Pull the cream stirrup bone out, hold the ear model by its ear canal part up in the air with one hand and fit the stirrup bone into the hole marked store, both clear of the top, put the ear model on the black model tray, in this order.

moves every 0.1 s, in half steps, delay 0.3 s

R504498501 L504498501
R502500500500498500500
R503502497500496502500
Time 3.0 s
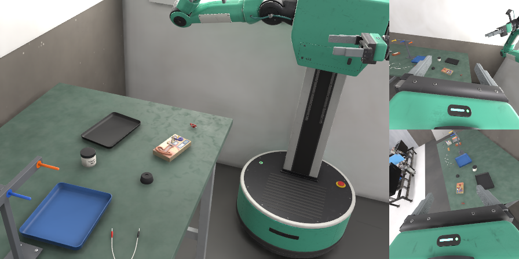C534 R515601595469550419411515543110e497642690 L601602518402507518518509598110e719665518

R501510488501490504500
R499520477501480506500
R495530464503472507500
R495536458502466509500
R493540456502464511500
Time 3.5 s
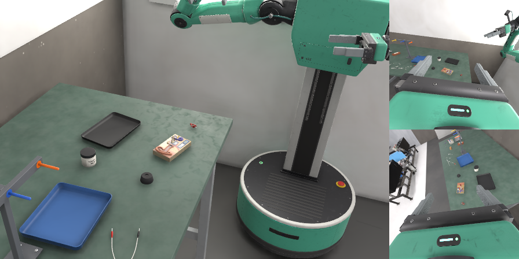C534 R515602594472550418409514540110e498644690 L601602518402507518518509598110e719665518

R493540456502462511500
R493540456502462509500
R495540456502462509500
R495542458502462511500
R493540458502462511500
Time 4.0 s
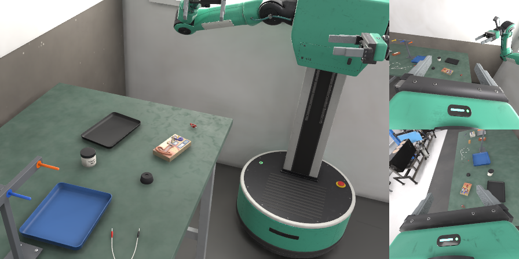C534 R513613582496551414400505508110e501652691 L601602518402507518518509598110e719665518

R493540458502464511500
R492540459502464511500e485462495
R492542459502462511500
R492542461502462511500
R492540459504464511500
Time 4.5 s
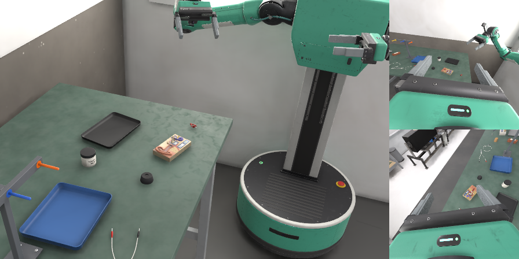C534 R510625570521553418404496473110e500650691 L601602518402507518518509598110e719665518

R492540459504464511500
R492540461502462509500
R492542463502462509500
R489540465502464511500
R488540463502464511490
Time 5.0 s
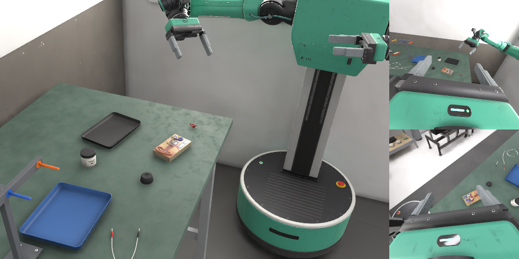C534 R508637558542558430419489442110e494633686 L601602518402507518518509598110e719665519

R490542461502464511500
R490544459502464511500
R490542461502462511500 L502498502
R490540461502462511500
R490540461502462511500
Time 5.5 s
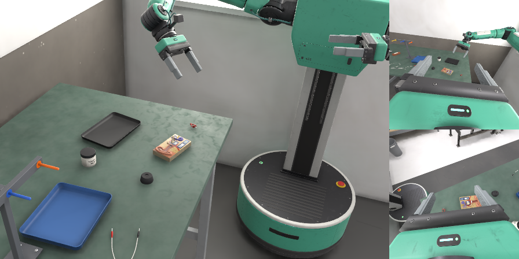C534 R504648549556563447442485420100e490597669 L601602518402507518518509598110e719665519

R490540463502464511500
R490542463502464511500
R488542463502464511500e520506381
R486542462502464511500e528508379
R486542462502464511500e537510375
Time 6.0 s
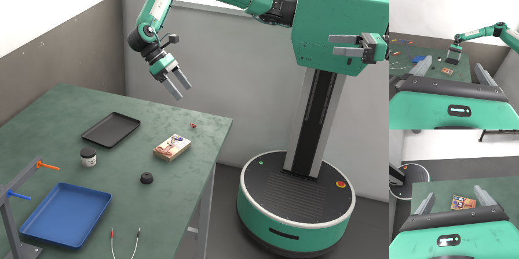C534 R501660538565570470474483405100e491590640 L601602518402507518518509598110e719665518

R487544466502466509500e556500365
R492534472502472509500e578480357
R496514483500484508500e565478399
hold
hold
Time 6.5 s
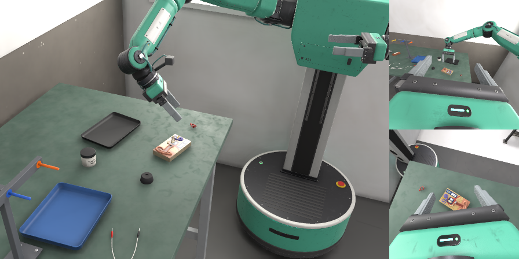C534 R497672529565575493508484402100e499591609 L601602518402507518518509598110e719665518

R499500506500500500500
R502500502
L502500498
hold
hold
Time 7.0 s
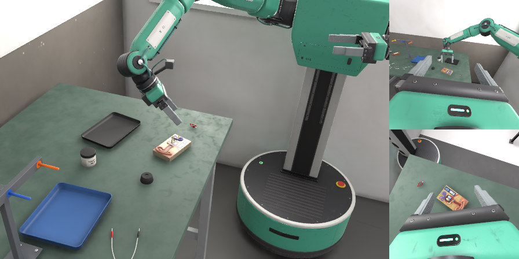C534 R496674527563577498516484402100e507588597 L601602518402507518518509598110e719665518

hold
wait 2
L504500501
R502496502e503510495 L503504503e498508500
Re503512495 L502508502e498512500
Re503514497 L502512502e496516499
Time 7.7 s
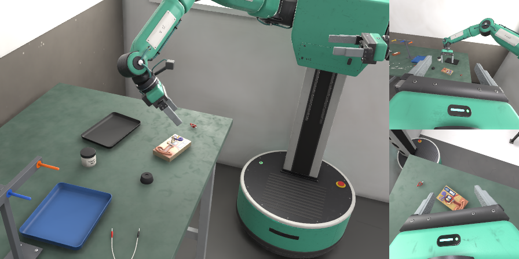C534 R496674526563577498516485402100e507588597 L601602518402507518518509598110e719665518

Re503514497 L502514500e498520502
Re502518498 L504520501e498524502
Re504518499 L502524502e498526500
Re504522501 L502528502e498530500
Re504524501 L502530502e498534500
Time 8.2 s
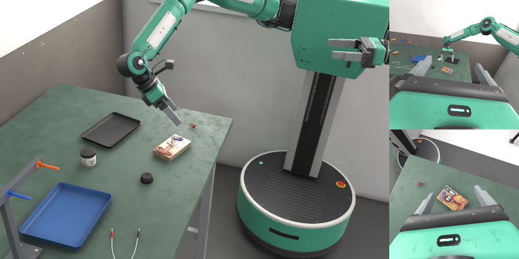C534 R496674526563577498516485402100e508589598 L601606518402507518518509598110e719668519

Re504524501 L504532501e498538500
Re506526501 L504536501e498540500
R503496503e506528501 L503538503e498542500
Re505530503 L502540502e498544500
Re503532503 L502540502e498544500
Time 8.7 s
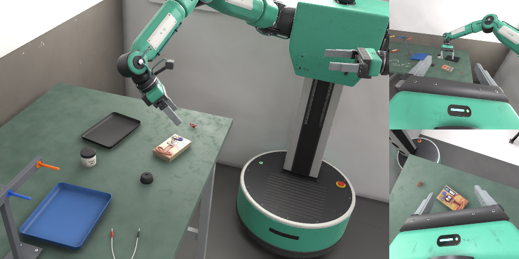C534 R496674526563578498516485402100e508593600 L601614518402507518518509598110e719676519

Re503532503 L502544500e500546502
Re504532501 L502544500e500546502
Re504534501 L502546500e500546502
Re504534501 L502544502e500546502
Re504534501 L503544503e500546502
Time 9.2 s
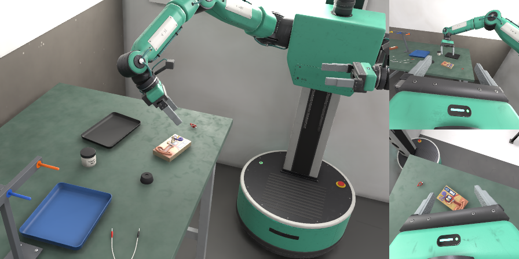C534 R496674526563577498516484402100e509599602 L601626518402507518518509598110e719687519

Re504534501 L503542503e500544502
Re504536501 L502540502e500542500
Re504536501 L502538502e498542500
Re504536499 L502538500e498544500
R503498503e504536499 L502538500e498542500
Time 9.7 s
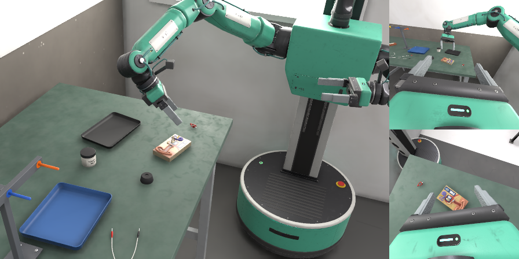C534 R496674526563577498516484402100e510606604 L601638518402507518518509598110e719699519

Re504538499 L502536500e498540500
Re503540497 L503532503e497538497
Re503540495 L502528502e495536497
Re503534495 L502526502e497532497
Re503528495 L502522500e498526500
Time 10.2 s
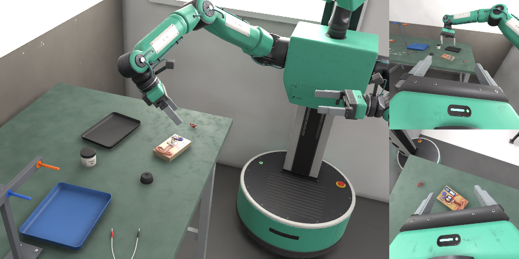C534 R496674526563577498516485402100e511614606 L601648518402507518518509598110e719710519

Re501522494 L504518501e500522500
L502514502e498520502
R502500502 L502510502e498516502
L502506502e500508500
hold
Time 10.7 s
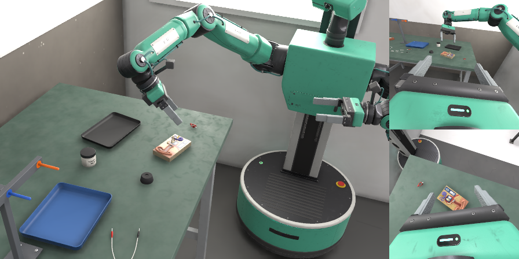C534 R496674526563577498516485402100e512621607 L601655518402507518518509598110e719717518

hold
L502500500
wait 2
R502500502500498502500
R502504502499494504500
R502512500498486508500e497518485
R500520500500478510500e494528480
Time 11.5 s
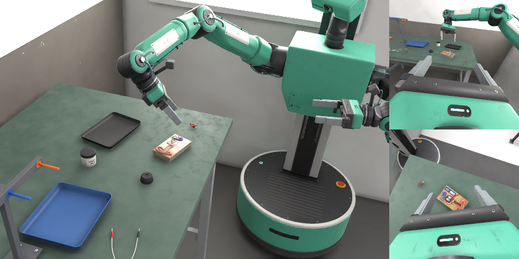C534 R496674526563577498516485402100e512622606 L601656518402507518518509598110e719719518

R496526499499472514500e495530476
R496528499499468516500e497530475
R498530500498466518500e499528475
R496532499496464518500e499528477
R497532497496464518500e500524480
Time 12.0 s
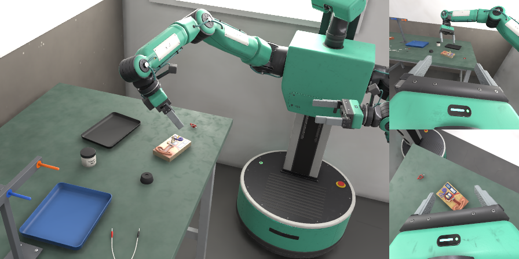C534 R495678526557582506531485406100e511626604 L601656518402507518518509598110e719719518

R495530497498466518500e502522482
R497530497498466518500e500520482
R495530497498466518500e501518486
R494528499499468516500e501516488
R497524497497472514500e503510488
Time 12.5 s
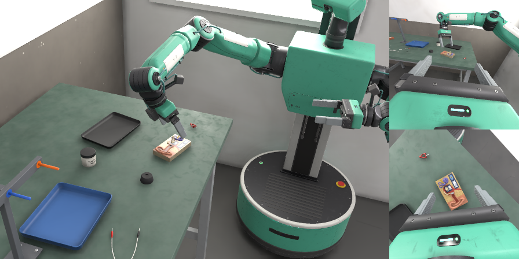C534 R494687525539590520561491421100e510631600 L601656518402507518518509598110e719719518

R497516497498480510500e504508491
R500508500499488506500e502508492
R500502502499494504500
R502500502 L502498502
hold
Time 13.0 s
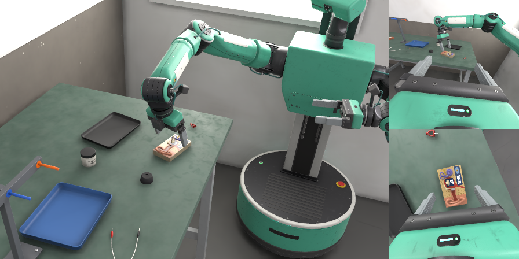C534 R492694524521594526580499441100e510634599 L601656518402507518518509598110e719719518

hold
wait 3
R503496503
hold
hold
hold
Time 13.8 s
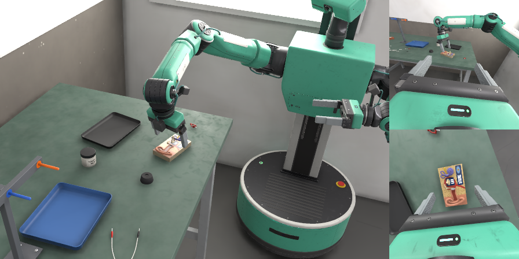C534 R492695524518595527582500443100e510634599 L601656518402507518518509598110e719719518

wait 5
R501502504
R499510506500500500486
R500526508
R502540509
R504546509
R504540509
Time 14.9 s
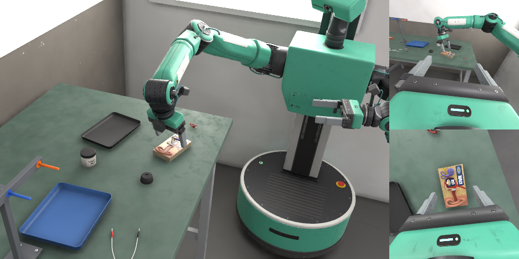C534 R492697525519595526582500443086e510634599 L601656518402507518518509598110e719719518

R503524507
R503510503
hold
hold
R502496502500500500460
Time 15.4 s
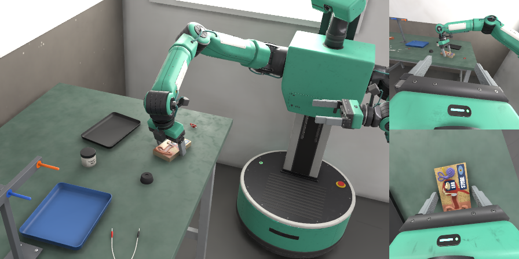C534 R492706527519595527582500443086e507637601 L601656518402507518518509598110e719719518

R502496502500500500460
R502498502500500500460
R502498500500500500490
R502498500500500500490
R502498502500500500490
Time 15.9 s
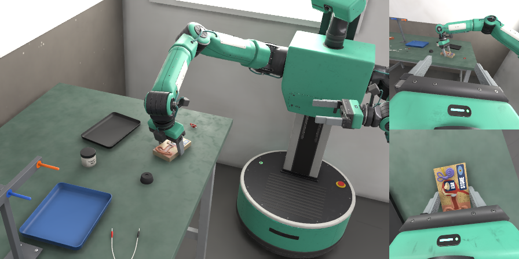C534 R492707526519595527582500443070e507637601 L601656518402507518518509598110e719719518

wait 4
R502492500 L495498503
R502482500 L487500505498500498500
R502464502 L467500511500500492500
R503452503500504500500 L445502517501500488500
R509456506500510498500 L426502521499500484500
R514468509500518498500 L415504523498498481500
R518476512501528496500 L413504524498498481500
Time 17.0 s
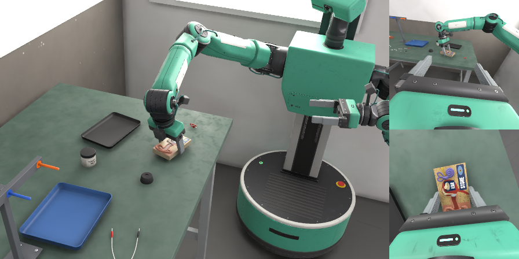C534 R492703526519594527582500443070e508636601 L597656519402509518519509598110e716717517

R524480513501536494500 L413504526498498481460
R526482514503538495500 L411504524498500481460
R526482514503538495500 L411502524498500481460
R526482514503538495500 L413504524498498479460
R525482516501538494500 L415504525498498479460
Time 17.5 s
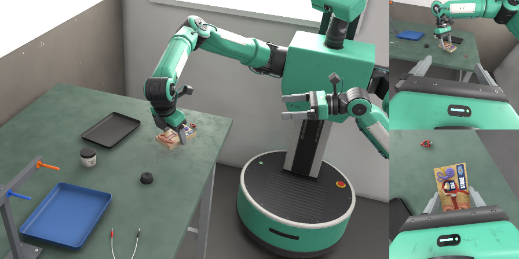C534 R496696528526594523569498427070e507632606 L575658524405525517519506598102e697705511

R526482514501538494500 L413502522498498481460
R526482514501538494500e487498532 L413502522500498482462
R526482512503538495500e487500532 L413504524500498482500
R524482513503538495500e489496532 L415506525498500481500
R524480513501538494500 L415510523498500481500
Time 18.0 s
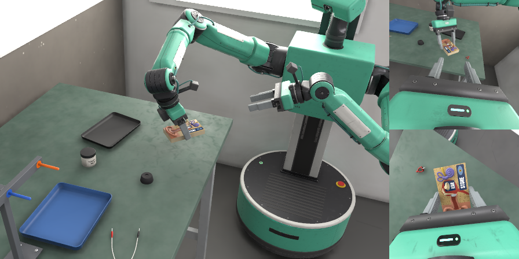C534 R502692532537592514539498408070e504629615 L551659530411542517520504598042e674691512

R526480512501538494500 L420516521498498483500
R524482511503538495500 L434520521499498485500
R522482511503536495500 L452522514500498490500
R518486510501528496500 L474520507499500494500
R515488507500522498500 L491514502
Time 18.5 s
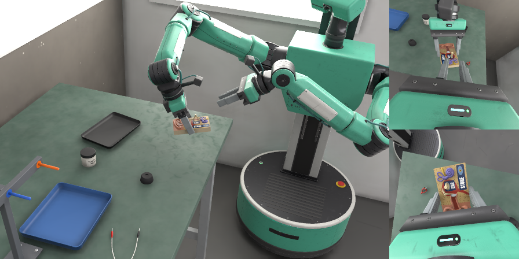C534 R508688535545589501505499400070e501626626 L527663536420557516520501598026e652677520

R509492504 L502506500
R505494503500504500500
hold
hold
R502496500500500500500
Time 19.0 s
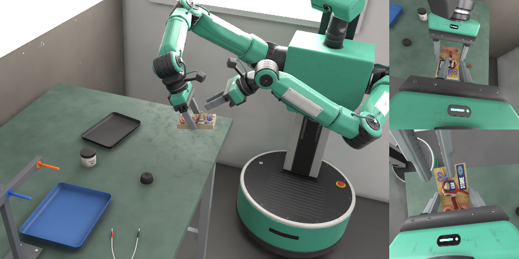C534 R512685536547588492482501402070e500624633 L520667538423562515520500598026e645675524

hold
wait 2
L503496503
L505496503
hold
L504496501
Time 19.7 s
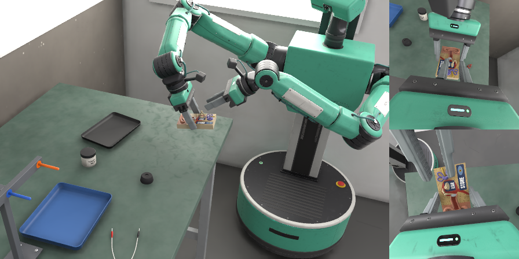C534 R512685536547588492481501402070e500624633 L520667537423562515520500598026e645675524

hold
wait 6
L500502502
L498508502502500502492e493514505
L489520502502498502500e488524510
L481528504502498502500e489526512
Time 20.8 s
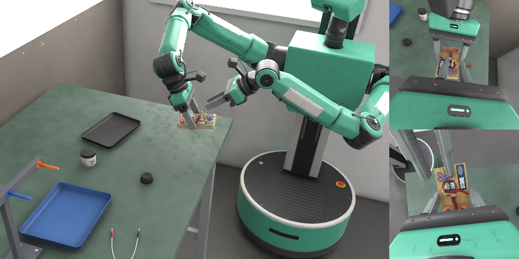C534 R512685536547588492481501402070e500624633 L520667538423562515520500598026e645675524

L478530506501498504500
L480530506
L489518504
L497508503500500502500
hold
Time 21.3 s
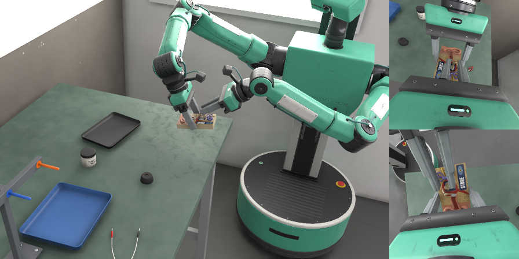C534 R512685536547588492481501402070e500625633 L516674538421560515519499598018e643680526

L502498500
hold
L502496502500500500482
hold
L504498501
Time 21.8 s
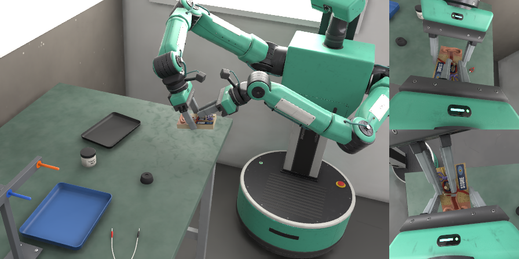C534 R512685536547588492481501402070e500625633 L514676538421559515519499598018e643682526

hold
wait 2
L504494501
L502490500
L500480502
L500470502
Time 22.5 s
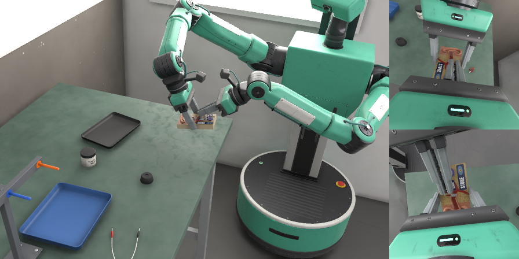C534 R512685536547588492481501402070e500625633 L514676538421559515519499598004e643682526

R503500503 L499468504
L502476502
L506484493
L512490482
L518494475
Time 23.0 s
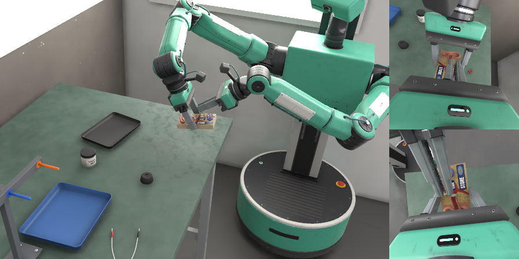C534 R512685536547588492481501402070e500625633 L514671538421559515518499598006e641678527

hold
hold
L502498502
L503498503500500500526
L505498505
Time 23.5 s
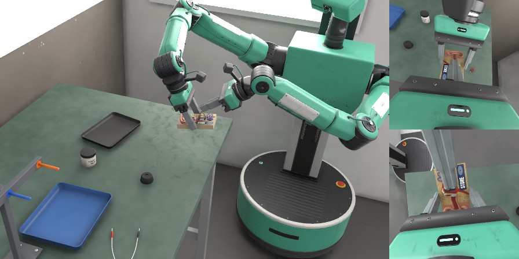C534 R512685536547588492481501402070e500625633 L516669535421559515519499598000e643677526

L507498508
L508498510
L508498512
hold
hold
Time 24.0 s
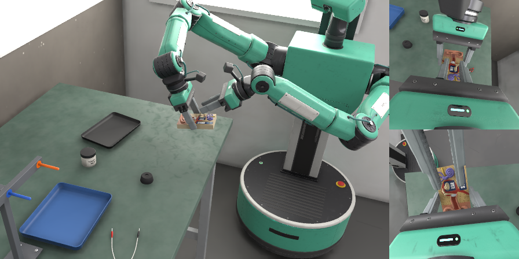C534 R512685536547588492481501402070e500625633 L516669536421559515519499598026e643678525

hold
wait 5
L499502504
L497510505498500500492
L492520509
L492526510
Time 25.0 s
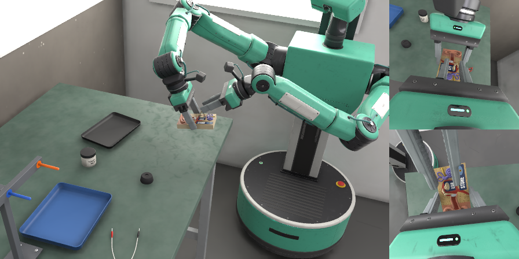C534 R512685536547588492481501402070e500625633 L517670537421559515519499598026e644678525

L494524509
L499514504
hold
hold
L504498501500502502482
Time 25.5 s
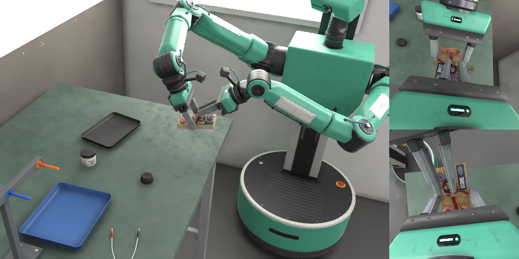C534 R512685536547588492481501402070e500625633 L514675539421560515519500598018e642680526

hold
L504498501500500500500
hold
hold
hold
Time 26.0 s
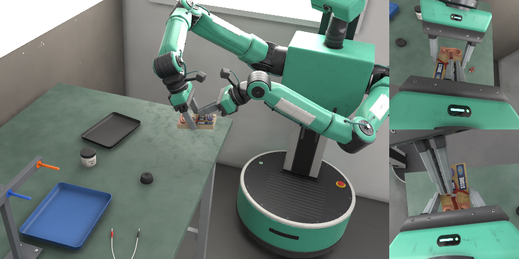C534 R512685536547588492481501402070e500625633 L514676539421559516519500598004e643681526

L502496500
L502494500
L502490500
L502488502
L502484502
L502482502
L502484502
L502486502
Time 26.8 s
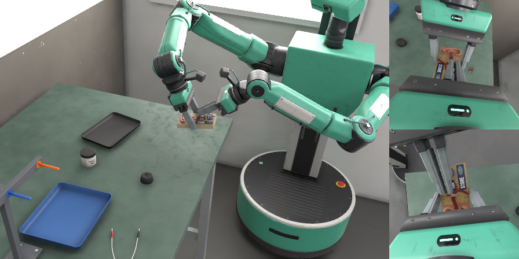C534 R512685536547588492481501402070e500625633 L514675539421560515519500598004e642680526

L502486502
L502488502
L502490502
L502494500500498500500
L502496500
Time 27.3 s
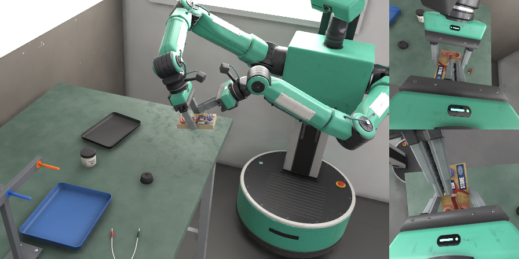C534 R512685537547588492481501402070e500625633 L514671539421559515519500598004e641678527

hold
hold
L505496497
L510496490
L518494475502500502500
L525494462
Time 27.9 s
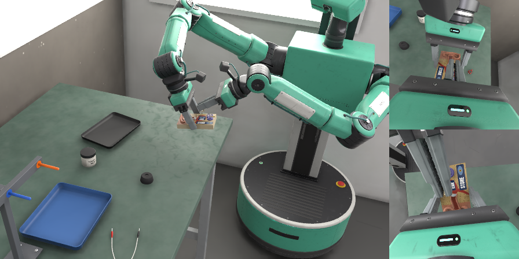C534 R512685536547588492481501402070e500625633 L514670539421560515518500598004e641677527

L525494460
L521496468
L514502483
L510508494
L504510501
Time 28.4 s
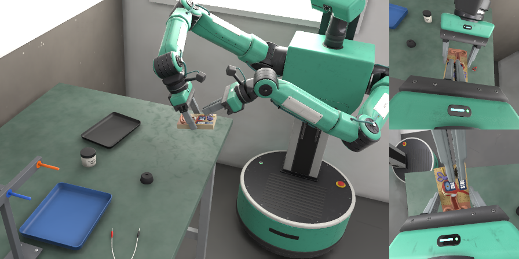C534 R512685536547588492481501402070e500625633 L518670531420559515518499598004e645678524

L504506501
hold
hold
hold
hold
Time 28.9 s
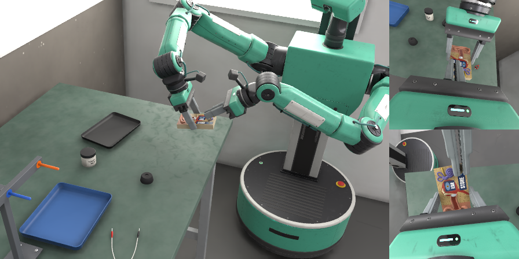C534 R512685537547588492481501402070e500625633 L519672529421559515518499598004e647680523

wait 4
L502498502
L502500502500502502500
L503502503
L504504501
L504502501
hold
L504500501
hold
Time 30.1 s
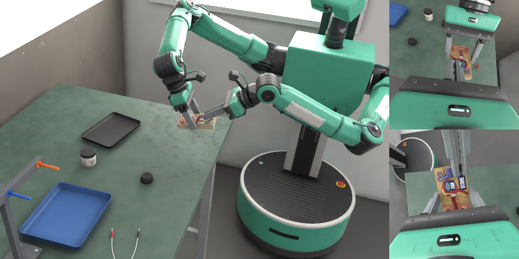C534 R512685536547588492481501402070e500625633 L519673529420558516519500598004e647681523

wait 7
L504502501
L504506501
L504508501
L504508501
L504506501
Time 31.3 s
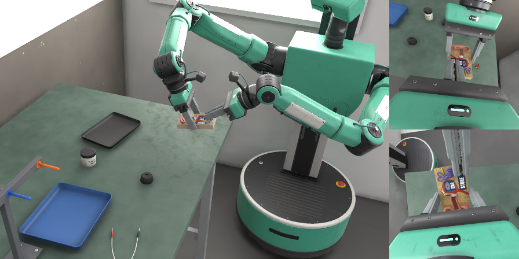C534 R512685537546588492481501402070e500625633 L520673529420558516519500598004e647681523

L504506501
L504504501500500500500
L504504501
L504504501500500500500
hold
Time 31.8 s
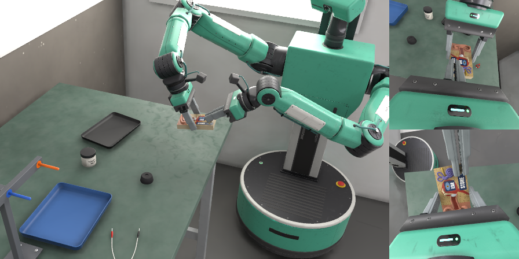C534 R512686537546588492481501402070e500624633 L520675529420558516519500598004e648682522

L504506501500500500500
hold
hold
hold
L502500502
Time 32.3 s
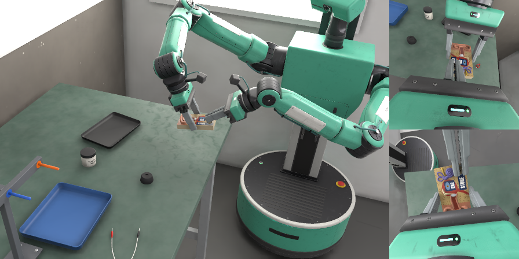C534 R512686537546589492481501402070e500624633 L520675529419557516519500598004e649683522

hold
hold
L502498502
L502496502
L502494502
L502494502
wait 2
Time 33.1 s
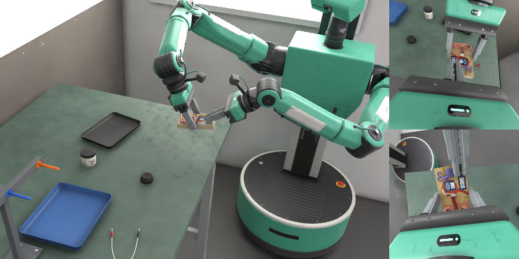C534 R512685536546588492481501402070e500624633 L520675529420558516519500598004e648683522

hold
hold
L502496502500500502516
hold
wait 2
L506492499
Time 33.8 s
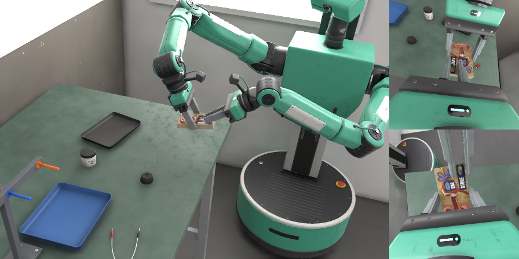C534 R512685537547588492481501402070e500625633 L520675529420557516519500598017e648683522

L510484500
L519466498
R500496502500502500500 L531446497500502500500
R493498503500506500500 L552436495500512498500
R483498504502514500500 L575442496498524498500e530490482
R468500507502524502500 L579456495498528498500
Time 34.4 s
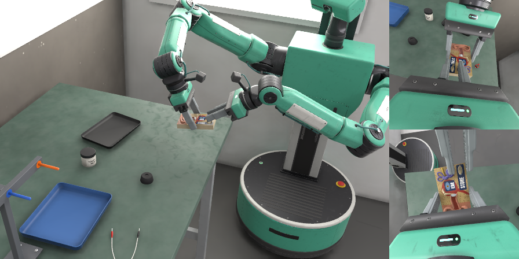C534 R512685536547588492481501402070e500625633 L521672529419557516519500598020e649681522

R455502509502532502500 L564472496498524498500
R448504511502538502500 L541484501500516500500
R446504511503538503500 L518494502500508500500
R446502511503538503500
R446502511503538503500
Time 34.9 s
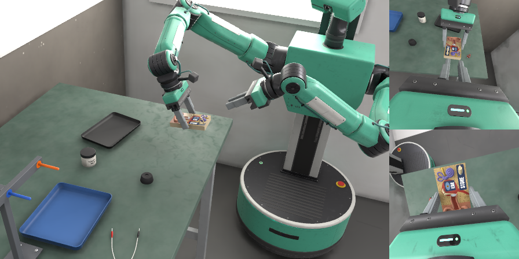C534 R505686538544589486465502406070e499625637 L537659527424559529536501593020e657678517

R448502513503538503500
R448502511503538503500 L503498503
R446504511503540503500
R444504512503540503500
R444504512502538502500
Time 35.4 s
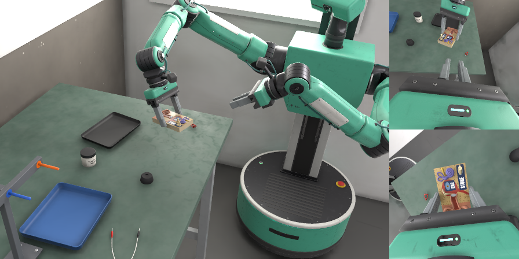C534 R490688540535590474435504424070e498625643 L539659527425559531539501592020e658678517

R446502513502538502500
R448502513503538503500
R446502513503538503500
R446502513503538503500
R446502515503538503500
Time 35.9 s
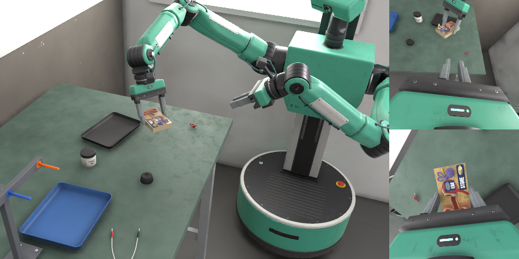C534 R475690543523591466412505452070e498625647 L539659527425559531539500592020e658678517

R446502515503538503500
R446502515503540503500
R446504515503540503500
R446504515503538503500
R446508515503538503500
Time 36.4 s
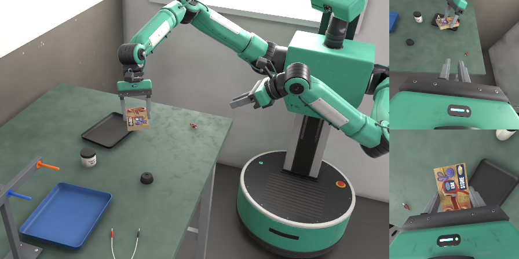C534 R462692546510593464402504482070e499623648 L539659527425559531539500592020e658678516

R448514515503538503500
R454520513502532502500
R465524511502524502500
R478522508502516502500
R491514504502508502500
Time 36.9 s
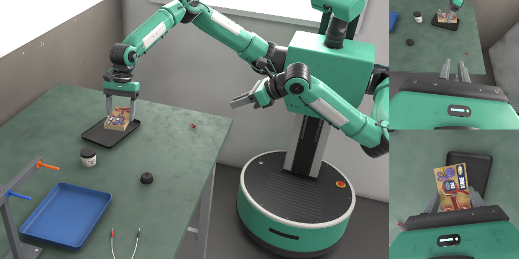C534 R446694550496594466402502518070e501621643 L539659527425559531539500592020e658678516

R500506502
hold
hold
hold
hold
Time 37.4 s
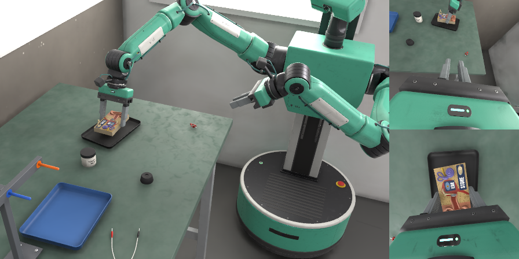C534 R439701551489594469406500534070e500622640 L539659527425559531539500592020e658678516

hold
R504494501
hold
R504494501
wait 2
R503498503
R503500503
R502508500
R502516500
R502518500
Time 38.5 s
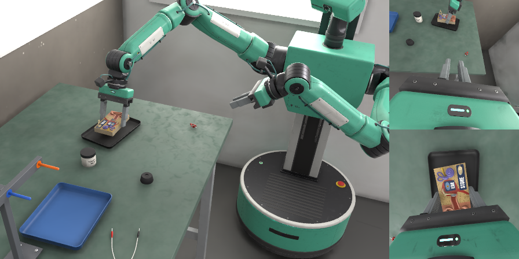C534 R439701551489594469406500534070e500622640 L539659527425559531539500592020e658678516

R503514503
R503506503
R503502503
hold
hold
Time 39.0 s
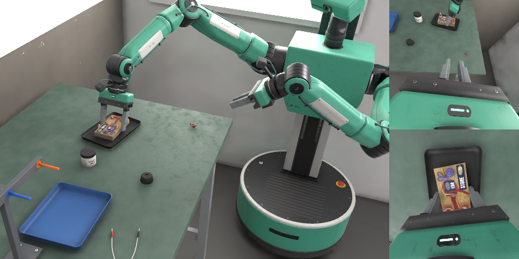C534 R439705551489594469406500534070e500623640 L539659527425559531539500592020e658678516

R504500501500500498512
hold
R502498500
hold
R502492502
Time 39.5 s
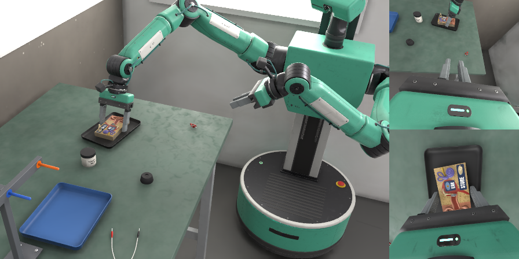C534 R440706551490594468406501534082e499624640 L539659527425559531539500592020e658678516

R503482503
R505466505
R507448508500500502500
R506440511493500505518
R506444511487500505500
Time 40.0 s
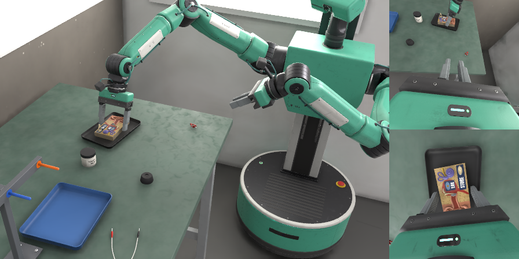C534 R440704551490594469406501534082e500623640 L539659527425559531539500592020e658678516

R505448515478502508500
R507444516471502512500
R509446516468500514500
R507454514473500511500
R506468510482500506500
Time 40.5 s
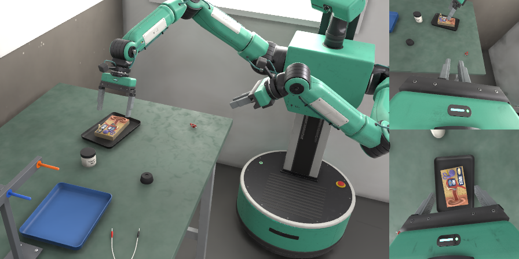C534 R440690554485589458406500534100e502619650 L539659527425559531539500592020e658678517

R503482505491500504500
hold
hold
hold
hold
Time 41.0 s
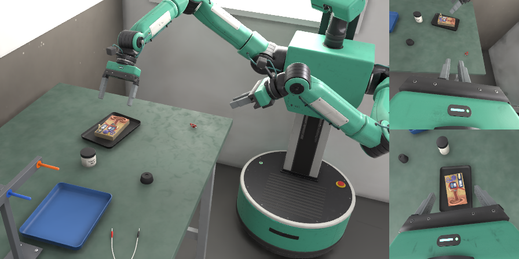C534 R441682556479579443406500534100e503619666 L539659527425559531539500592020e658678517

hold
hold
hold
hold
hold
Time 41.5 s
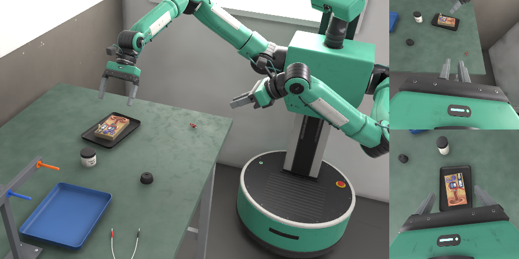C534 R441682556479579443406500534100e503619666 L539659527425559531539500592020e658678517

hold
R504496501
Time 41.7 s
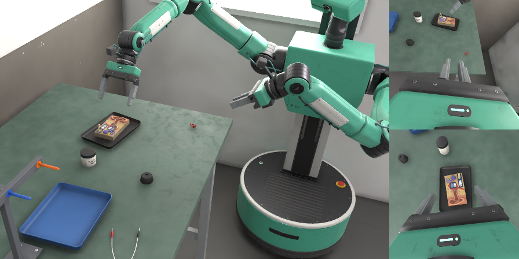C534 R441682556479579443406500534100e503619666 L539659527425559531539500592020e658678517

done
